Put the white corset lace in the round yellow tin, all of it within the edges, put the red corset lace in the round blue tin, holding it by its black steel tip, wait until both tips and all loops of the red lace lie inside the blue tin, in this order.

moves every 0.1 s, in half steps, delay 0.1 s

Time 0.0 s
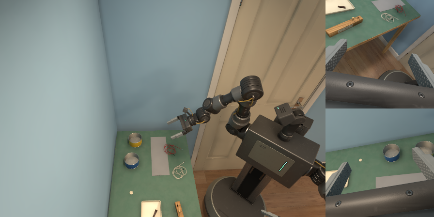C543 R521742456413548485484504599110e617657455 L618756334440548563568489573110e716751295

hold
R500496500 L500496500
R500486500e500486500 L500486500e500486500
R500472500e497470501 L500472500e500472500
R502460501e498460499 L500460500e500460500
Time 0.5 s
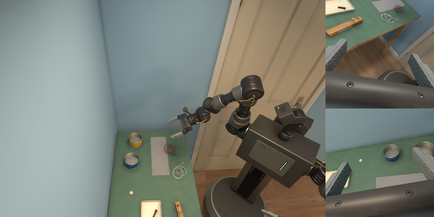C543 R521739456413548485485504599110e618656455 L618754334440548563568488573110e716749295

R501450503e507456499 L502450501e500454500
R499446502e511456500 L502448501e498450499
R500452500e506458501 L500454500e498454499
R500458500e500458500 L499458502e498458499
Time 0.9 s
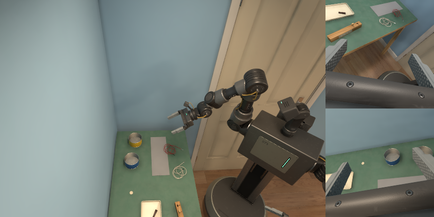C543 R521728456413548485485504599110e619644455 L618743334440549563567488573110e716738295

R500460500e498458499 L499458502e500458500
R500460500e498458499 L500458500e500458500
R500456500e502458501 L500456500e500456500
R500458500e500458500 L500458500e500458500
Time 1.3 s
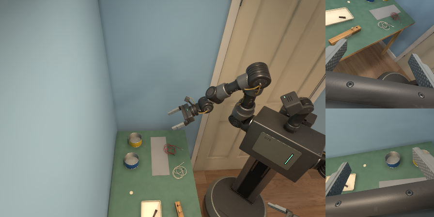C543 R521720456413548485485504599110e619638455 L618735334440549563567488573110e716731295

R500458500e500458500 L500458500e500460500
R500462500e498458499 L500462500e500462500
R500460500e500458500 L500460500e500460500
R500462500e496458500 L500462500e502460501
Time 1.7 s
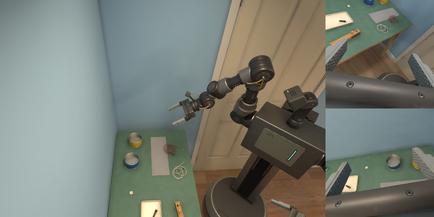C543 R521710456413548485485504599110e619627455 L618725334440549563568488573110e716720295

R500472500e487460501 L500472500e503466499
R500486500e487476501 L502486501
R500498500e496494500 L500498500
hold
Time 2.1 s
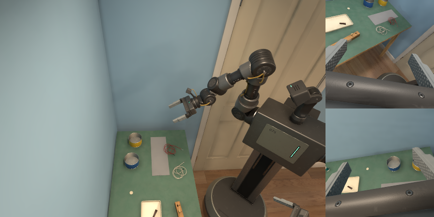C543 R521707456413548485484504599110e617621455 L618721334440549563568489573110e716715295

hold
hold
R499508497501498498500
R494522493502498496500e474508480
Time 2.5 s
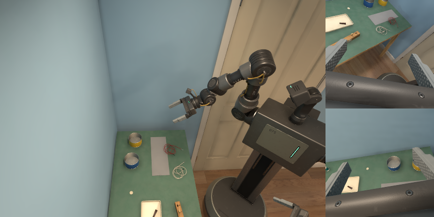C543 R521707456413548485484504599110e617622455 L618721334440548563568488573110e716716295

R487546484502494494500e448520458
R483568473504490491500e424534443
R479586467506488487500e408548435
R481600463506486485500e398562428
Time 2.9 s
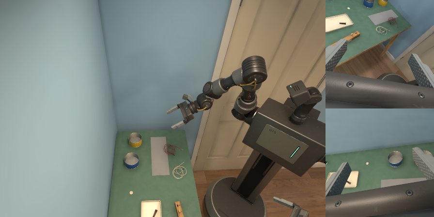C543 R519718452417553481479502598110e607626447 L618721334440549563567489573110e716716295

R487606464507484483500
R495608467508484482500
R500610470508484482500
R508610471507484483500
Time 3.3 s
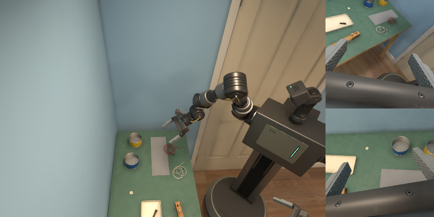C543 R516744444428565476467500595110e582642434 L618721334440549563567489573110e716716295

R516608472506486485500
R524606473506488487500e439582459
R535602478506488487500e449594447
R546602483507488488500e454600450
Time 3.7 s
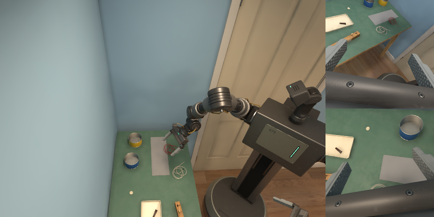C543 R520764438437572473459499591110e572654429 L618721334440549563567489573110e716715295

R557596490506488487500e459602458
R564594493506488487500e462598473
R565592495506488487500e468602473
R563594495506488487500e477616466
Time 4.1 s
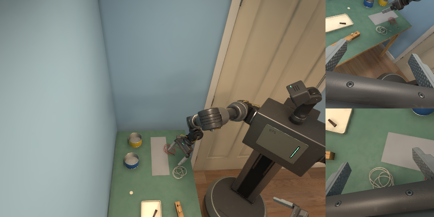C543 R532785436446579471451499587110e563676420 L618722334440549563567488573110e716716295

R557600494506488487500e481622472
R548598495504490491500e495622472
R536592498e511622470
R522578499
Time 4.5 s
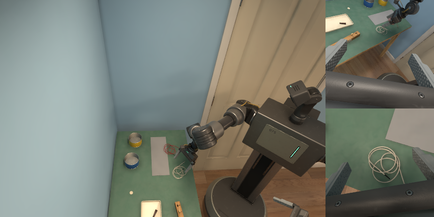C543 R544806435455584471445499583110e560701413 L618722334440549563567488573110e716715295

R511554500
R504534500
hold
R500504500501500498500
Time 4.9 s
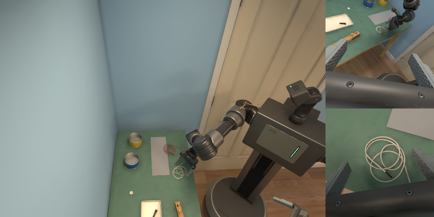C543 R546817435455584470445500583110e563718408 L618721334440549563568488573110e716715295

hold
hold
R496506500e508512497
R491516501e518528488
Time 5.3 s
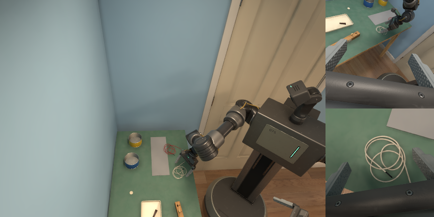C543 R545817435455585471445500583110e564719407 L618721334440549563568489573110e716716295

R486530503e531550478
R484538502e542562474
R488536502e540558478
R494528499499500502500e530546485
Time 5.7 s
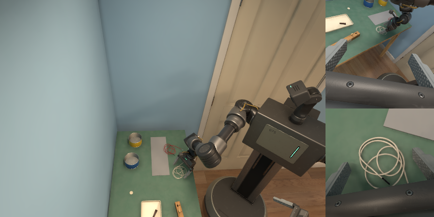C543 R542824435456585471445500583110e571730403 L618721334440549563568488573110e716715295

R497520501e522532490
R499514502
R499512502
hold
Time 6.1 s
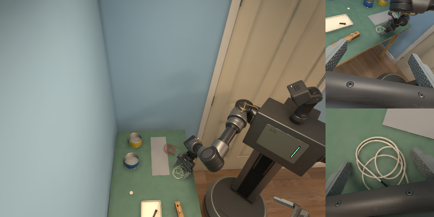C543 R542826435454584470445500583109e574734402 L619721334440548563568489573110e716715295

hold
R499506502501500498481
R499502502501500498460
R499500502501500498460
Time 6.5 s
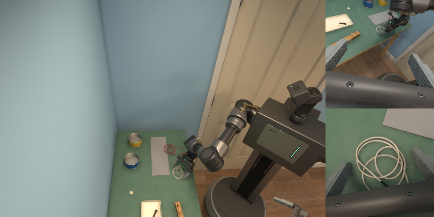C543 R542826435455584470445500583107e574734402 L618721334440548563568489573110e716716295

R497500501501500498460
R500500500500500500460
R502500496500500500490
R501500498500500500490
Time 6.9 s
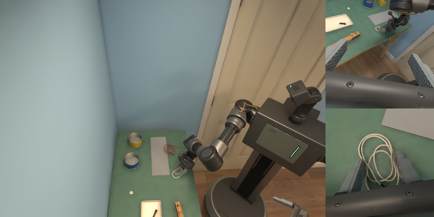C543 R542826436455584470445500583047e573733402 L618721334440549563568489573110e716715295

R501500498500500500490
R499500502500500500490
R499500502500500500490
R499500502500500500490
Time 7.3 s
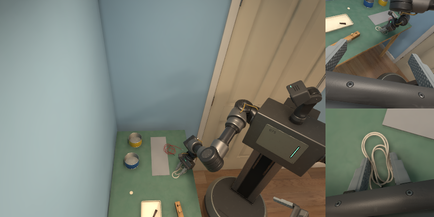C543 R542826436455584470445500583036e574733402 L618721334440549563567488573110e716715295

R500500500500500500490
R500500500500500500490
R500500500500500500490
R500500500500500500492
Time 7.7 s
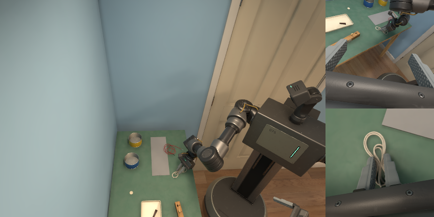C543 R542826436455584470445500583016e574733402 L618721334440549563568488573110e716715295

R500500500500500500492
R500500500500500500492
hold
hold
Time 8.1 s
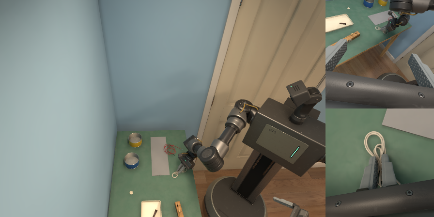C543 R542826436455584470445500583009e574733402 L618721334440549563568488573110e716715295

hold
hold
hold
hold
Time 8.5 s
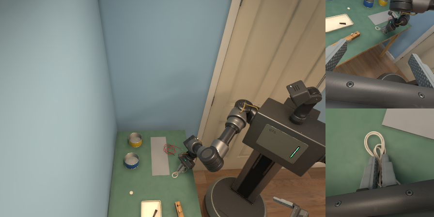C543 R542826436455584470445500583009e574733402 L618721334440549563568488573110e716715295

hold
hold
hold
hold
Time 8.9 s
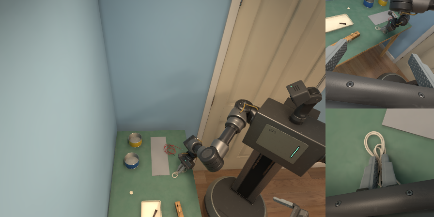C543 R542826436455584470445500583009e574733402 L618721334440549563568488573110e716715295

hold
hold
hold
hold
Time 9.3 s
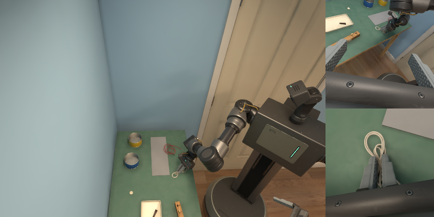C543 R542826436455584470445500583009e574733402 L618721334440549563568488573110e716715295

hold
hold
hold
hold
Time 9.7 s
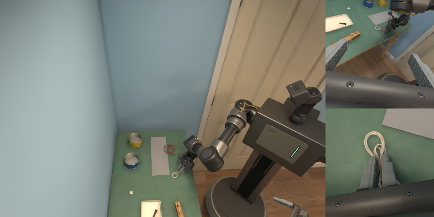C543 R542826436455584470445500583009e574733402 L618721334440549563568488573110e716715295

hold
hold
hold
hold
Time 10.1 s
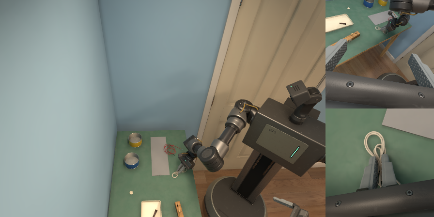C543 R542826436455584470445500583009e574733402 L618721334440549563568488573110e716715295

hold
hold
hold
hold
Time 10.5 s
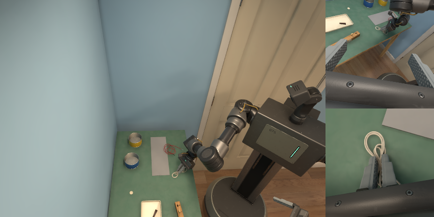C543 R542826436455584470445500583009e574733402 L618721334440549563568488573110e716715295

hold
hold
hold
hold
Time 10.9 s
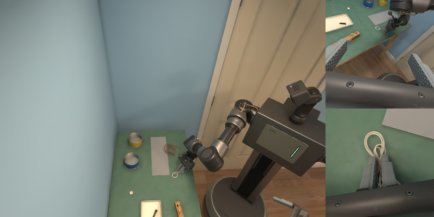C543 R542826436455584470445500583009e574733402 L618721334440549563568488573110e716715295

hold
hold
hold
hold
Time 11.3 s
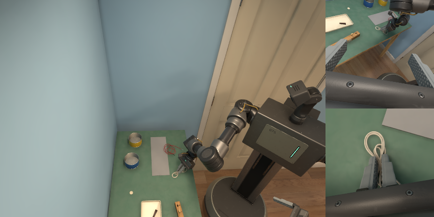C543 R542826436455584470445500583009e574733402 L618721334440549563568488573110e716715295

R500498500
R497490503
R491478507
R483458514
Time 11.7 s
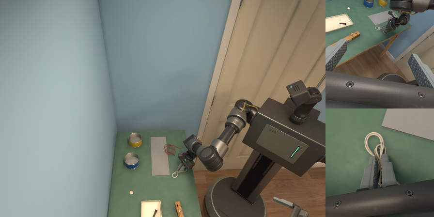C543 R542825436455584470445500583008e573733402 L618721334440548563568488573110e716715295

R473438521e433424545
R461422529e418390565
R454414537e425374579
R446416544e443384576
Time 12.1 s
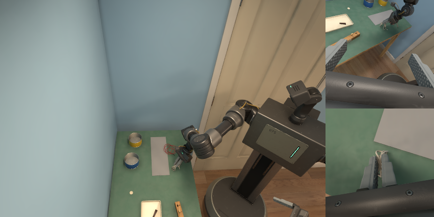C543 R535811441455584471445500584008e561718411 L618721334440548563568488573110e716716295

R439422550500502500500e465404561
R431432555500510500500
R422440560499520502500
R418452565498526504500
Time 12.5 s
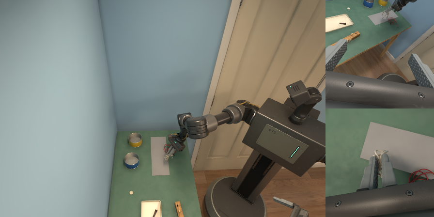C543 R521795452454584473449500586008e552697424 L618721334440549563568489573110e716716295

R414464568500530504500
R413476571500532504500
R413486571500530504500
R410492572500530504500
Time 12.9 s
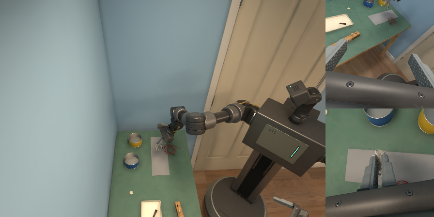C543 R503788466447583483469500595008e550695428 L618721334440548563568488573110e716716295

R410494572500530504500
R412496573500530504500
R412496573500528504500
R412496573500528504500
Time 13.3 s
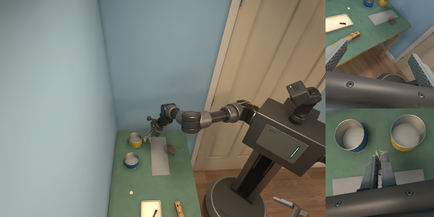C543 R484787481443582494489499599008e545699435 L618721334440549563567488573110e716716295

R412496573500528504500
R423498563500526504500
R436498553500522504500
R456498538501516503500
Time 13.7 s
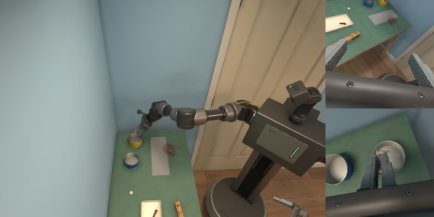C543 R466786496441581505509500600008e541703445 L618721334440549563567488573110e716716295

R473498521499510502500
R488498508
hold
hold
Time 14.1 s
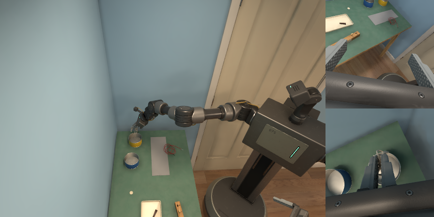C543 R461786500441580509515500599007e539705451 L618721334440549563568488573110e716716295

hold
R500502500
hold
hold
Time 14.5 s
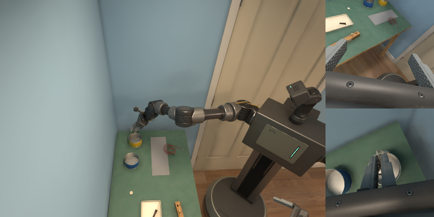C543 R461786500441580509515500599007e539705451 L618721334440549563568488573110e716716295

hold
hold
hold
hold
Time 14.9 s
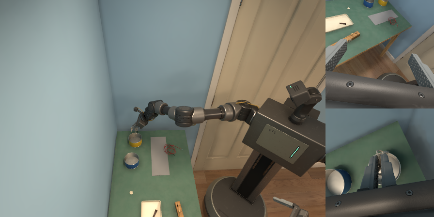C543 R461786500441580509515500599007e539705451 L618721334440549563568488573110e716716295

hold
hold
hold
hold
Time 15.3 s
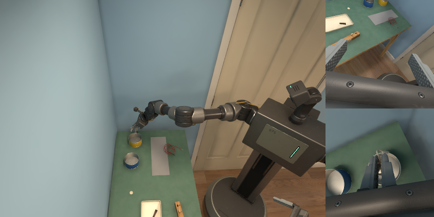C543 R461786500441580509515500599007e539705451 L618721334440549563568488573110e716716295

hold
hold
hold
hold
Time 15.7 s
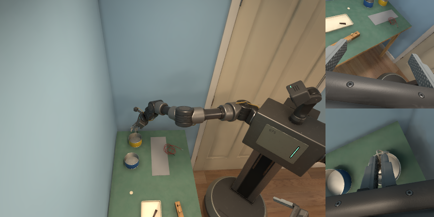C543 R461786500441580509515500599007e539705451 L618721334440549563568488573110e716716295

hold
R501510498
R502524496
R501542494
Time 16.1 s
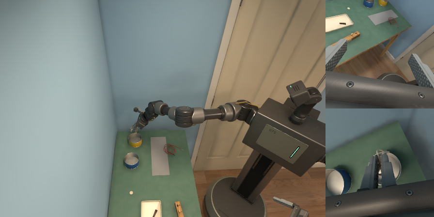C543 R461788500441580509515500599007e539705451 L618721334440549563568488573110e716716295

R500558496
R501566498
R502568501
R501566503
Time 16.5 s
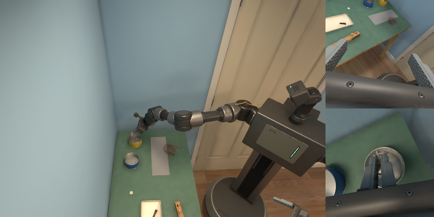C543 R461802499441580509515500599007e538716451 L618721334440549563567488573110e716716295

R502568501
R500568500
R500564500
R500548500
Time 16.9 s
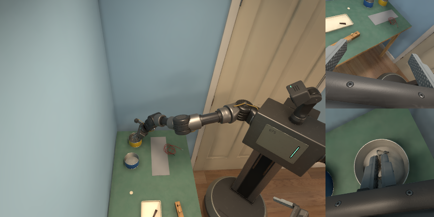C543 R461816499441580509515500599007e539727454 L618721334440549563567488573110e716716295

R503532499
R502514501
hold
hold
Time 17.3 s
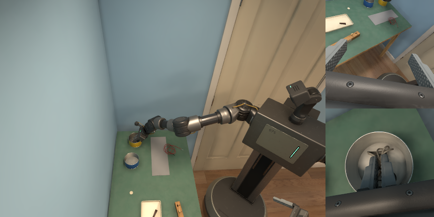C543 R461821499441580509515500599007e539731455 L618721334440549563568488573110e716716295

hold
hold
hold
hold
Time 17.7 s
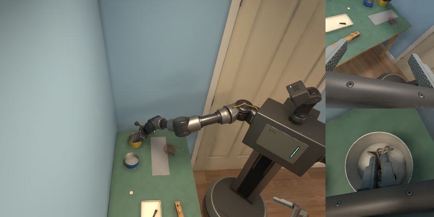C543 R461821499441580509515500599007e539731455 L618721334440549563568488573110e716716295

hold
hold
hold
hold
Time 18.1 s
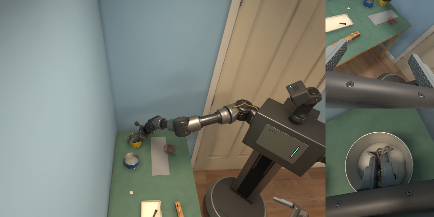C543 R461821499441580509515500599007e539731455 L618721334440549563568488573110e716716295

hold
hold
hold
hold
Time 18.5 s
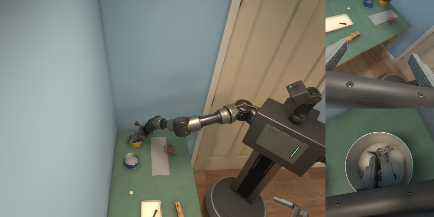C543 R461820499441580509515500599007e539731455 L618721334440549563568488573110e716716295

hold
hold
hold
hold
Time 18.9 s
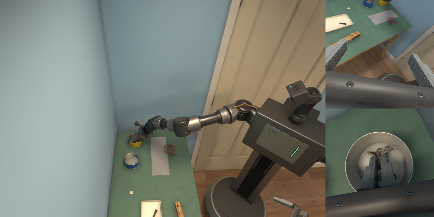C543 R461821499441580509515500599007e539731455 L618721334440549563568488573110e716716295

hold
hold
hold
hold
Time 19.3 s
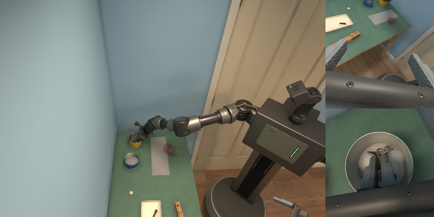C543 R461821499441580509515500599007e539731455 L618721334440549563568488573110e716716295

hold
hold
hold
hold
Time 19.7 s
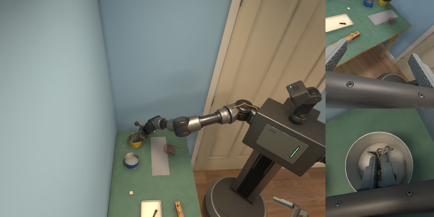C543 R461821499441580509515500599007e539731455 L618721334440549563568488573110e716716295

hold
hold
R500500500500500500522
hold
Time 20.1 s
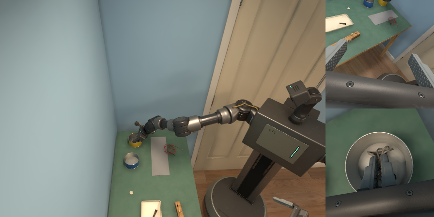C543 R461821499441580509515500599007e539731455 L618721334440549563568488573110e716716295

hold
hold
hold
hold
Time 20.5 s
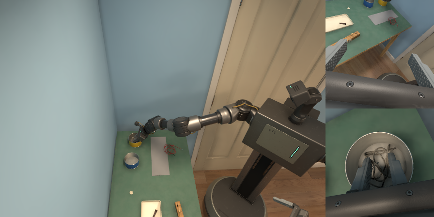C543 R461821499441580509515500599029e539731455 L618721334440549563568488573110e716716295

R501496498
R501486498
R500470500
R500446500e495454491
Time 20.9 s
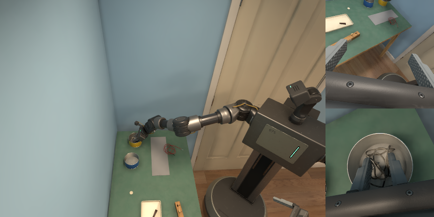C543 R461819499441580509515500599029e539730454 L618721334440549563568488573110e716716295

R508426497e497438481
R532418487501504498500e506426457
R555428478501508498496
R581460467499512497500
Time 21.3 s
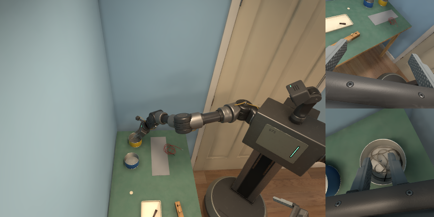C543 R465804497441580510516500599029e539718449 L618721334440549563568488573110e716715295

R598488459499514497493
R606502456499514497500
R605506458500514496500
R606506461500516496500
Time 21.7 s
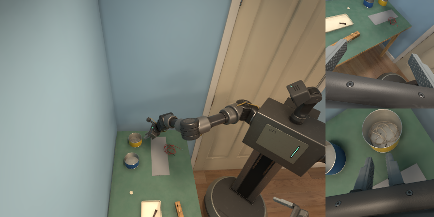C543 R486800489443581515526501597022e545710433 L618721334440549564568488573110e716715295

R607506459500516496495e546488428
R607510459500516496500
R607518459500516496500
R605530458500514496500
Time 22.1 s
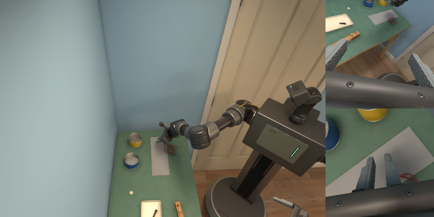C543 R508802481447582521537500593017e555707417 L618721334440549563568488573110e716716295

R600538460499514497500
R597548461499514497500
R591554465499512497500e577560437
R578552470499510497500e573558451
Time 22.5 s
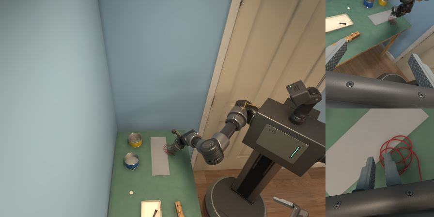C543 R532812472451584525547500588017e574720399 L618721334440549563568488573110e716715295

R562544477499508497500
R544532484499506497500
R525520491
hold
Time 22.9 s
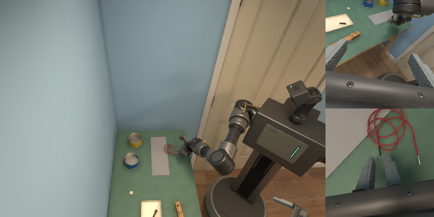C543 R542819468454584527551500586017e585728393 L618721334440549563568488573110e716715295

hold
hold
hold
R493504501500502500494
R486508507
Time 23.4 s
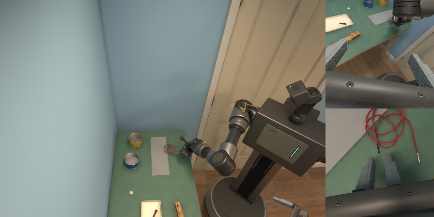C543 R542819468454585527551500586017e585728393 L618721334440549563568488573110e716715295

R475516513
R469520517
R472522514
R483520510
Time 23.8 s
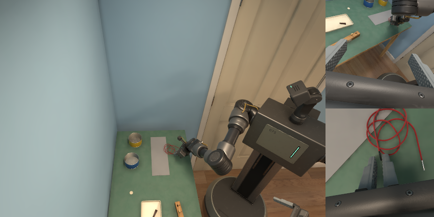C543 R537822470454585527551500586011e581731396 L618721334440549563567488573110e716715295

R492516503
R499512502
R502508501
hold
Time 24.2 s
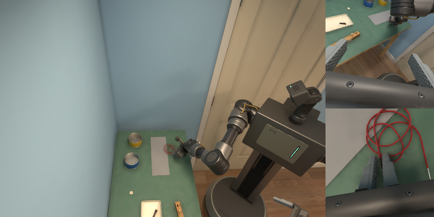C543 R535826471454585527551500586011e580734397 L618721334440549563568488573110e716715295

hold
R500502500500500500489
hold
hold
hold
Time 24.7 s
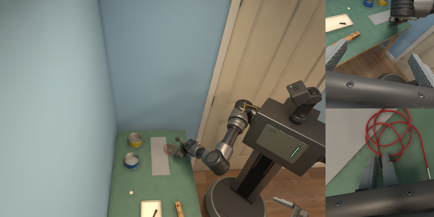C543 R535826472454584528551500586002e580735397 L618721334440548563568488573110e716716295

hold
hold
R499484497
R498464499e486458498
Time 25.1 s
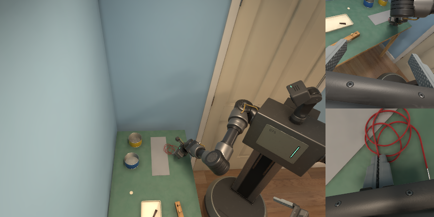C543 R535826472454584528551500586002e580733397 L618721334440548563568488573110e716716295

R492440499500498500500
R484422497500494500500
R478406495501490498500
R475394493501486498500e463372525
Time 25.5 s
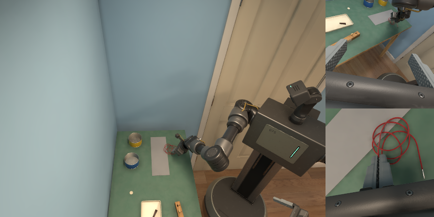C543 R533814471453584527549500587002e577722398 L618721334440549563568488573110e716715295

R472388494498484499500
R472388494498484499500
R472388494500484500500
R472386494500484500500e510366543
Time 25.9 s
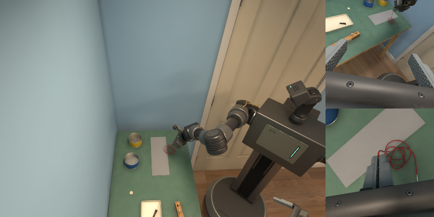C543 R526788469451585520538500592002e571688406 L618721334440549563568488573110e716716295

R472386494500484500500e521370548
R472388494500486500500e532382547
R472388494500486500500e543394542
R470388494500484500500e548404540
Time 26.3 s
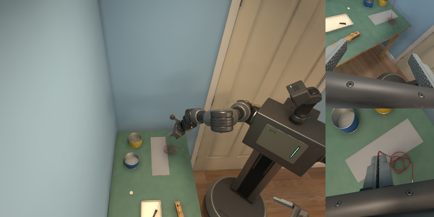C543 R521767468449584516529500596002e575667413 L618721334440548564568488573110e716716295

R472390494500484500500e550416541
R472388494500484500500e551426539
R470388494500484500500e551436537
R470386494500484500500e549442538
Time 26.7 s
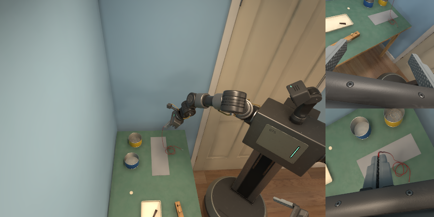C543 R515743467447584509517500598002e586649422 L618721334440548563568488573110e716715295

R472388494500486500500e542450540
R472388494499484502500e538456538
R474386495501484513500e545462532
R477382497501484529500e554464526
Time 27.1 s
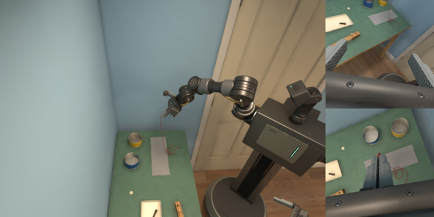C543 R509719466446584503506500600002e595638430 L618721334440548563568488573110e716715295

R487388499500484535500
R497396501499484537500
R502400501497486538500
R499402502495486537500e552474531
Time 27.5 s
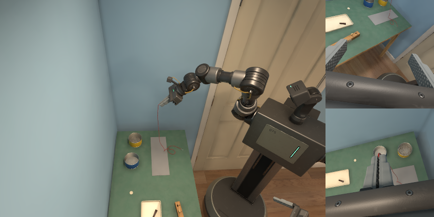C543 R507693465426568495493500600002e609630436 L618721334440548563568488573110e716715295

R497402501495486537500e538480527
R498402504495486537500e518492508
R499404502495486537500e499502497
R498402499493484536500e486504496
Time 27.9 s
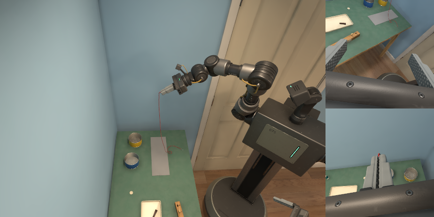C543 R507672466412545485483500599002e614627439 L618721334440549563568489573110e716715295

R496402498491484537500e476504501
R495400502491484537500e478498515
R496404505489486536500
R497402503489486536500
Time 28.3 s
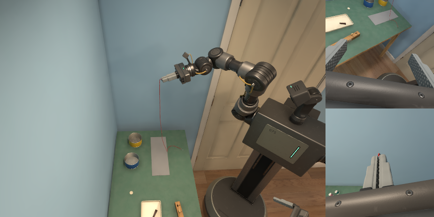C543 R506653466406523474474500596002e611627440 L618722334440548563568488573110e716715295

R497400501487484536500
R498400499488484534500
R496402498487486536500
R494402499485486535500e498488551
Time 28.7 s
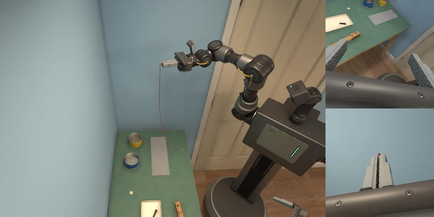C543 R506632466407496463463500593002e612624449 L618721334440548563568489573110e716715295

R490402498483486534500
R486402498483486534500
R475404493484486532500
R463412491483486530500
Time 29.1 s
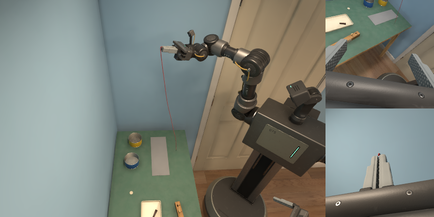C543 R504611466415469456454500589002e610622459 L618721334440548563568489573110e716716295

R455430487486490522500e441516501
R454454487491492516500e436524477
R455478483494496508500e443526471
R454492485e453524473
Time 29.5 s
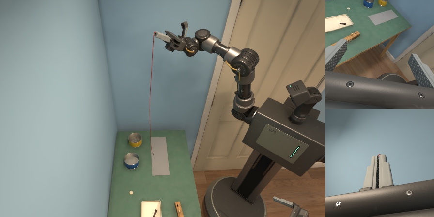C543 R496596464426452453447500585002e598625460 L618721334440549563567489573110e716715295

R455498487
R456500490
R456502490
R455502489
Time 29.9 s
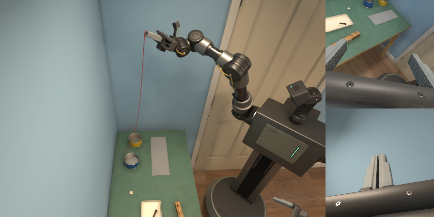C543 R485594460427450453446500584002e589630457 L618721334440549563567488573110e716715295

R455502487
R458502486
R459500489
R459500489499500502500
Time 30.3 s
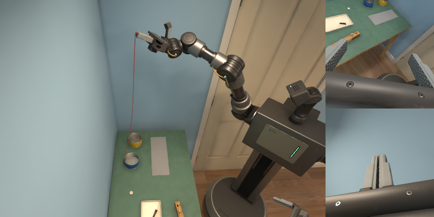C543 R477595458427451453446500584002e584632458 L618721334440549563567488573110e716715295

R462500492
R468500493
R478500495
R489500495
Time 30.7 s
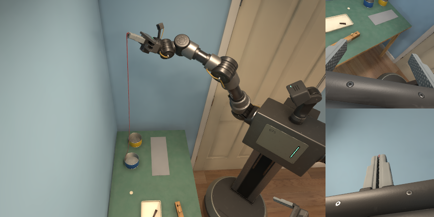C543 R468595456427450453446500584002e578636461 L618721334440549563567488573110e716715295

hold
hold
hold
hold
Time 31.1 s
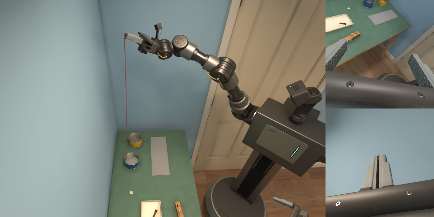C543 R467595455427450454446500584002e577636461 L618721334440549563568488573110e716715295

hold
hold
hold
hold
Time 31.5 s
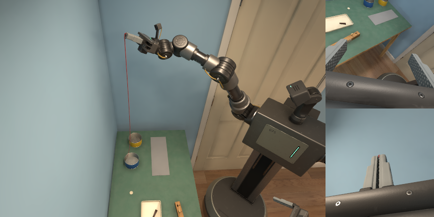C543 R467595455427450454446500584002e577636461 L618721334440549563568488573110e716715295

hold
hold
hold
hold
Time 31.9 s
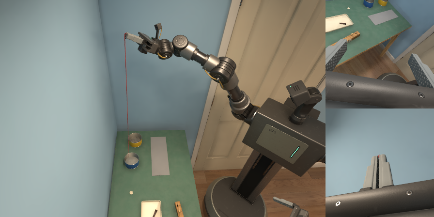C543 R467595455427450454446500584002e577636461 L618721334440549563568488573110e716715295

hold
hold
hold
hold
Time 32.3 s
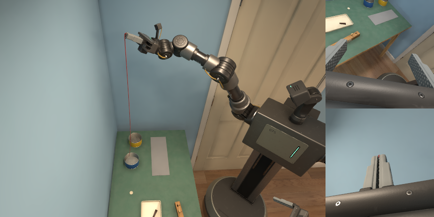C543 R467595455427450454446500584002e577636461 L618721334440549563568488573110e716715295

hold
hold
hold
hold
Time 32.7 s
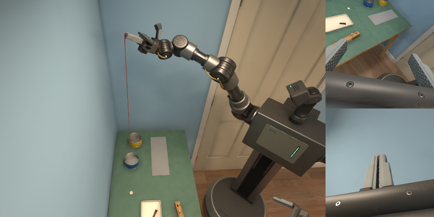C543 R467595455427450454446500584002e577636461 L618721334440549563568488573110e716715295

hold
hold
hold
hold
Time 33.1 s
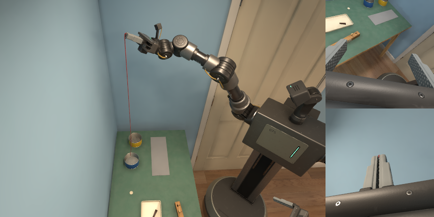C543 R467595455427450454446500584002e577636461 L618721334440549563568488573110e716715295

hold
hold
hold
hold
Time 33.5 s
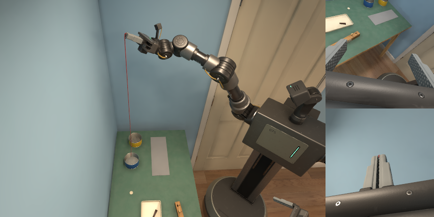C543 R467595455427450454446500584002e577636461 L618721334440549563568488573110e716715295

hold
hold
hold
hold
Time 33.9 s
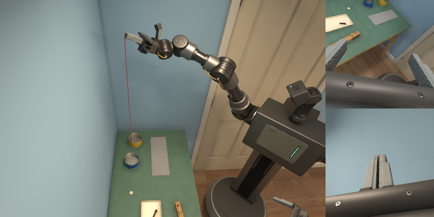C543 R467595455427450454446500584002e577636461 L618721334440549563568488573110e716715295

hold
hold
hold
hold
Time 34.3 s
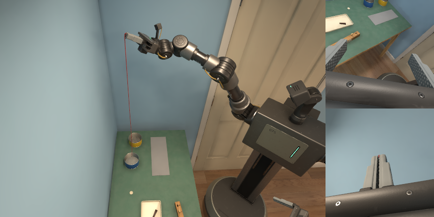C543 R467595455427450454446500584002e577636461 L618721334440549563568488573110e716715295

hold
hold
hold
hold
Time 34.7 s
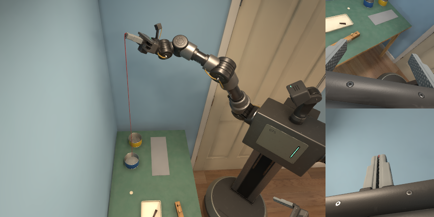C543 R467595455427450454446500584002e577636461 L618721334440549563568488573110e716715295

hold
hold
hold
hold
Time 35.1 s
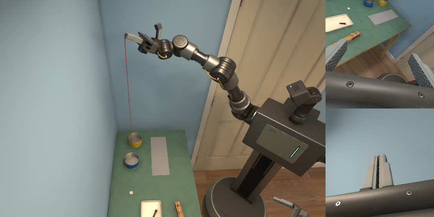C543 R467595455427450454446500584002e577636461 L618721334440549563568488573110e716715295

hold
hold
hold
hold
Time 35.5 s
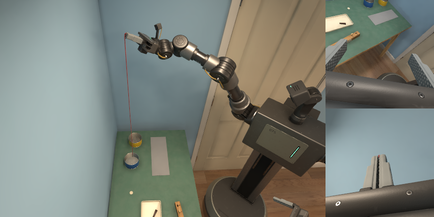C543 R467595455427450454446500584002e577636461 L618721334440549563568488573110e716715295

hold
hold
hold
hold
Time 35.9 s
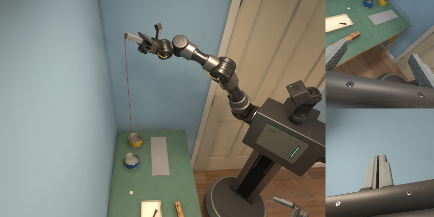C543 R467595455427450454446500584002e577636461 L618721334440549563568488573110e716715295

R498502499
R490518498502502496500
R482538497505504493500
R476550494506504492500
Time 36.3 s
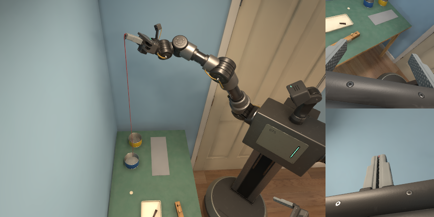C543 R466597455426452454447500585002e576637460 L618721334440549563568489573110e716715295

R476552496507502490500
R480544496504502491500
R487532499503502493500
R494524498504502495500
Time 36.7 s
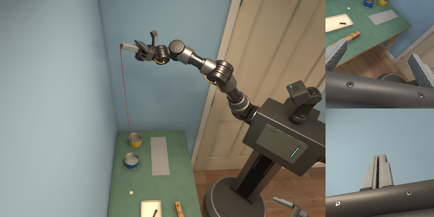C543 R461606454422458454449500586002e574639458 L618721334440549563568488573110e716715295

R500524500504502495500
R503526499
R500526500502502494500
R500524500502502494500
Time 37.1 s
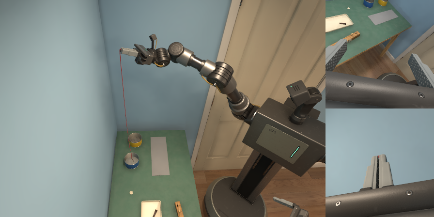C543 R461612454420461454450500586002e574640456 L618721334440549563568488573110e716715295

R502524501502502494500e503498499
R502526501502500494500e501500498
R502526501502500494500e499502493
R502528501504502495500e500504489
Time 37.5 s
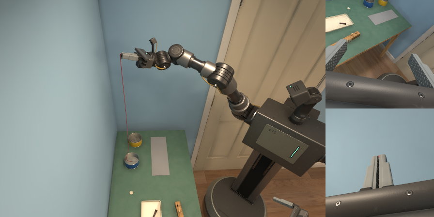C543 R461618454418466454451501587002e574640454 L618721334440549563568488573110e716715295

R502534501505502493500
R504538500505502493500
R506540501503502493500
R506544502504504491500
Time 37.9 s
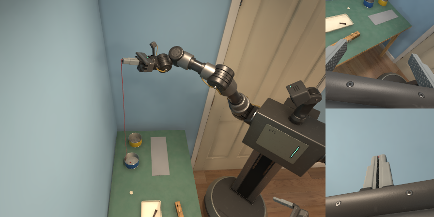C543 R461625454416470454452500588002e574641452 L618721334440549563568488573110e716716295

R506548502504504491500
R506554501505502489500
R506558501507502490500
R504560502507504488500
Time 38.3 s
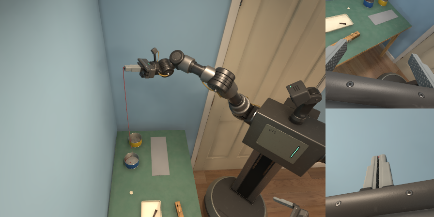C543 R463636454413478456454500589002e574643447 L618721334440549563568488573110e716715295

R502562501506504487500
R502560501506504487500
R500560500505504489500e495510487
R500560500505504489500
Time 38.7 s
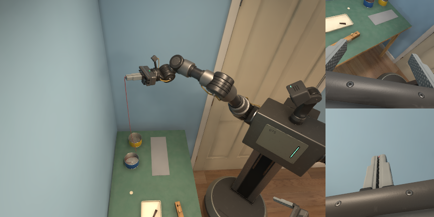C543 R463648455411487457457500590002e572645443 L618721334440549563568488573110e716715295

R502564501506504487500
R502564501506504485500
R502564501506504487500
R501564498506504487500
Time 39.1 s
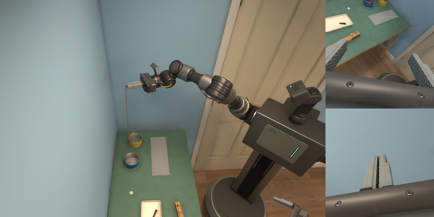C543 R464663455408498460460500592002e570649439 L618721334440549563568488573110e716715295

R500564500506504487500
R500566500506504487500
R502566501506504487500
R502566501506504485500
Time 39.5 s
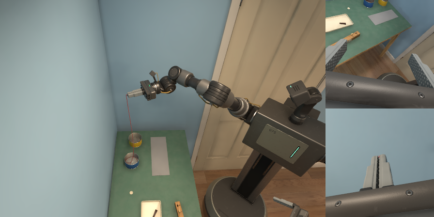C543 R464677455407508463463500593002e568654435 L618721334440549563568488573110e716715295

R502566501506504485500e490518487
R503568499506504487500e490520487
R502570501504504486500e489524484
R500570500504504485500e490528483
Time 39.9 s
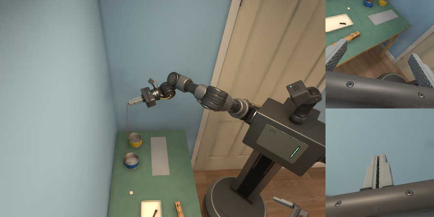C543 R464691455408518466465500594002e566659432 L618721334440549563568488573110e716716295

R500570500504506485500e490528483
R503572499506506485500e489530480
R503572499506504485500e488530482
R502572501504504485500e487532484
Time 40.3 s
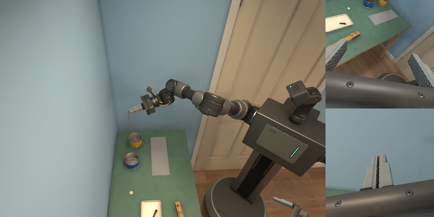C543 R464707454409530470469500595002e563665429 L618721334440549563568488573110e716715295

R500574500504506485500e489534484
R500574500504506485500
R500572500504504485500
R502572501504504485500
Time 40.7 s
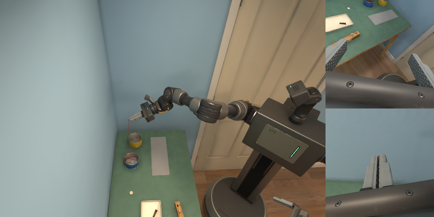C543 R464722454412540475472500596002e561672426 L618721334440549563567488573110e716716295

R502572501504504485500
R500572500504506486500
R501574498504506486500
R501574498504504485500
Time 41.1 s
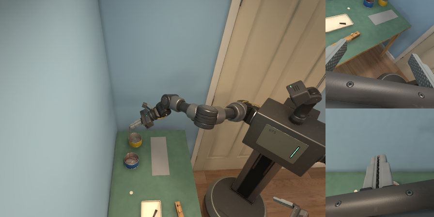C543 R464736455416549478475500597002e559678423 L618721334440549563567488573110e716716295

R503572499503504484500
R502572501503506484500
R500572500504506485500e491532496
R500572500504504485500e489534500
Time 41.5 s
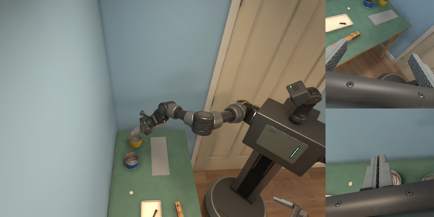C543 R464754454422560483479500598002e556689421 L618721334440549563567488573110e716715295

R502572501502504486500e489538500
R502572501502504486500e488540502
R500572500503506484500
R500572500503506484500
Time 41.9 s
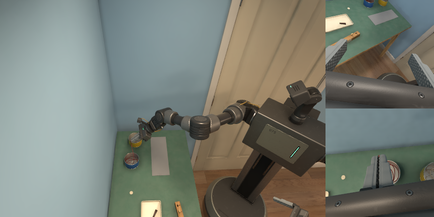C543 R465767454428568486482500598002e554695422 L618721334440549563567488573110e716715295

R501572498502504486500
R503574499502504486500
R500572500504504486500
R500572500503504488500
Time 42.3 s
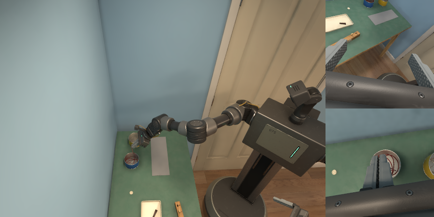C543 R464783454436576490485500599002e552704423 L618721334440549563567488573110e716716295

R500574500501502492500
R500574500
R500574500
R496574500
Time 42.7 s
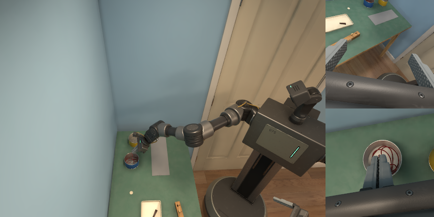C543 R464801454441580492487500599002e550718425 L618721334440549563567488573110e716715295

R491572501
R486566498
R483556499
R486542498
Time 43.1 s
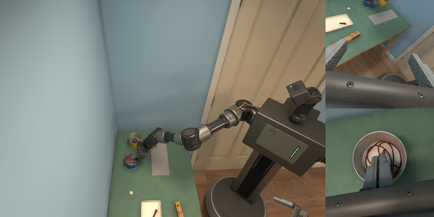C543 R462816454441580492487500599002e548729430 L618721334440549563567488573110e716715295

R492526499
R496510498
hold
hold
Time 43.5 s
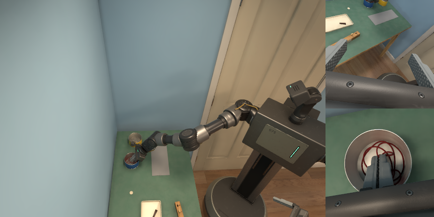C543 R460821453440580492487500599002e548732432 L618721334440549563568488573110e716715295

hold
R500500500500500500518
hold
hold
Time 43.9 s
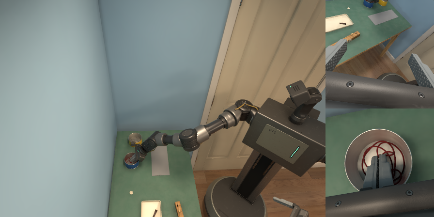C543 R460821453440580492487500599002e548732432 L618721334440549563568488573110e716716295

hold
hold
hold
R500498500
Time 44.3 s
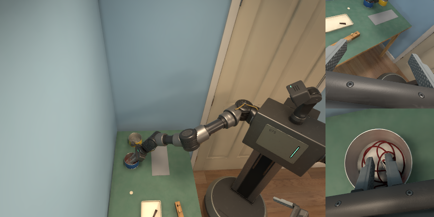C543 R460821453440580492487500599020e548732432 L618721334440549563568488573110e716715295

R500490500
R500478500e496478498
R502460501
R504442502500500500513
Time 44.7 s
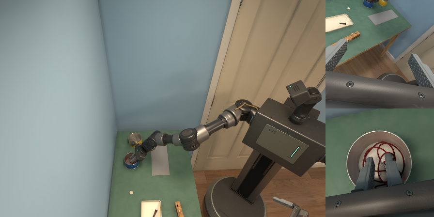C543 R460817453440580492487500599020e548728431 L618721334440549563568488573110e716715295

R513424501
R524412504500500500538
R541414505
R551418507500500500535
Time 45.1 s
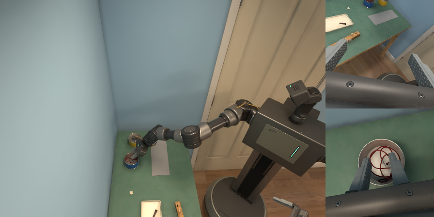C543 R463804454440580492487500599039e549718427 L618721334440549563568488573110e716715295

R550432506
R541446505501500498512
R529464504
R516478503e506474496
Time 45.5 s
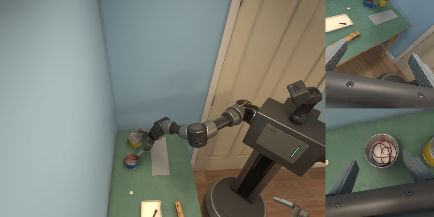C543 R474787455440580492487500599080e554705419 L618721334440548563568488573110e716715295

R507490503
hold
R500500500
hold
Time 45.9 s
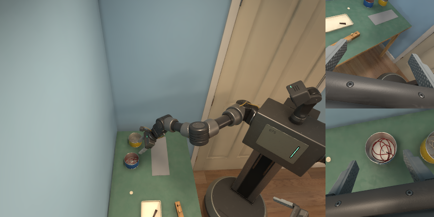C543 R475785455440580492487500599080e554703419 L618721334440549563568488573110e716716295

hold
hold
hold
hold
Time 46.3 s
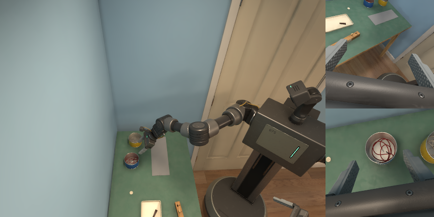C543 R475786455440580492487500599080e554703419 L618721334440549563568488573110e716716295

hold
hold
hold
hold
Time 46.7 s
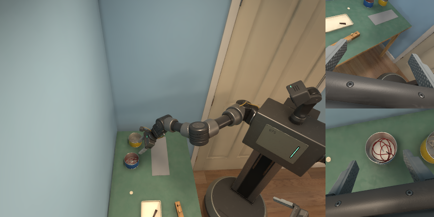C543 R475786455440580492487500599080e554703419 L618721334440549563568488573110e716716295

hold
hold
hold
hold
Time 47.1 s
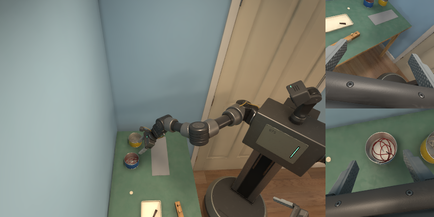C543 R475786455440580492487500599080e554703419 L618721334440549563568488573110e716716295

hold
hold
hold
hold
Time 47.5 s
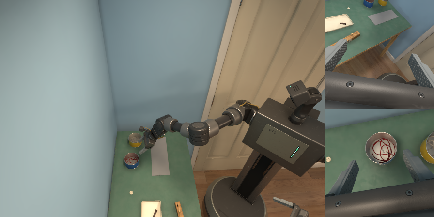C543 R475786455440580492487500599080e554703419 L618721334440549563568488573110e716716295

hold
hold
hold
hold
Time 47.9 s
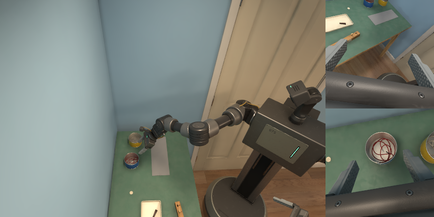C543 R475786455440580492487500599080e554703419 L618721334440549563568488573110e716716295

done
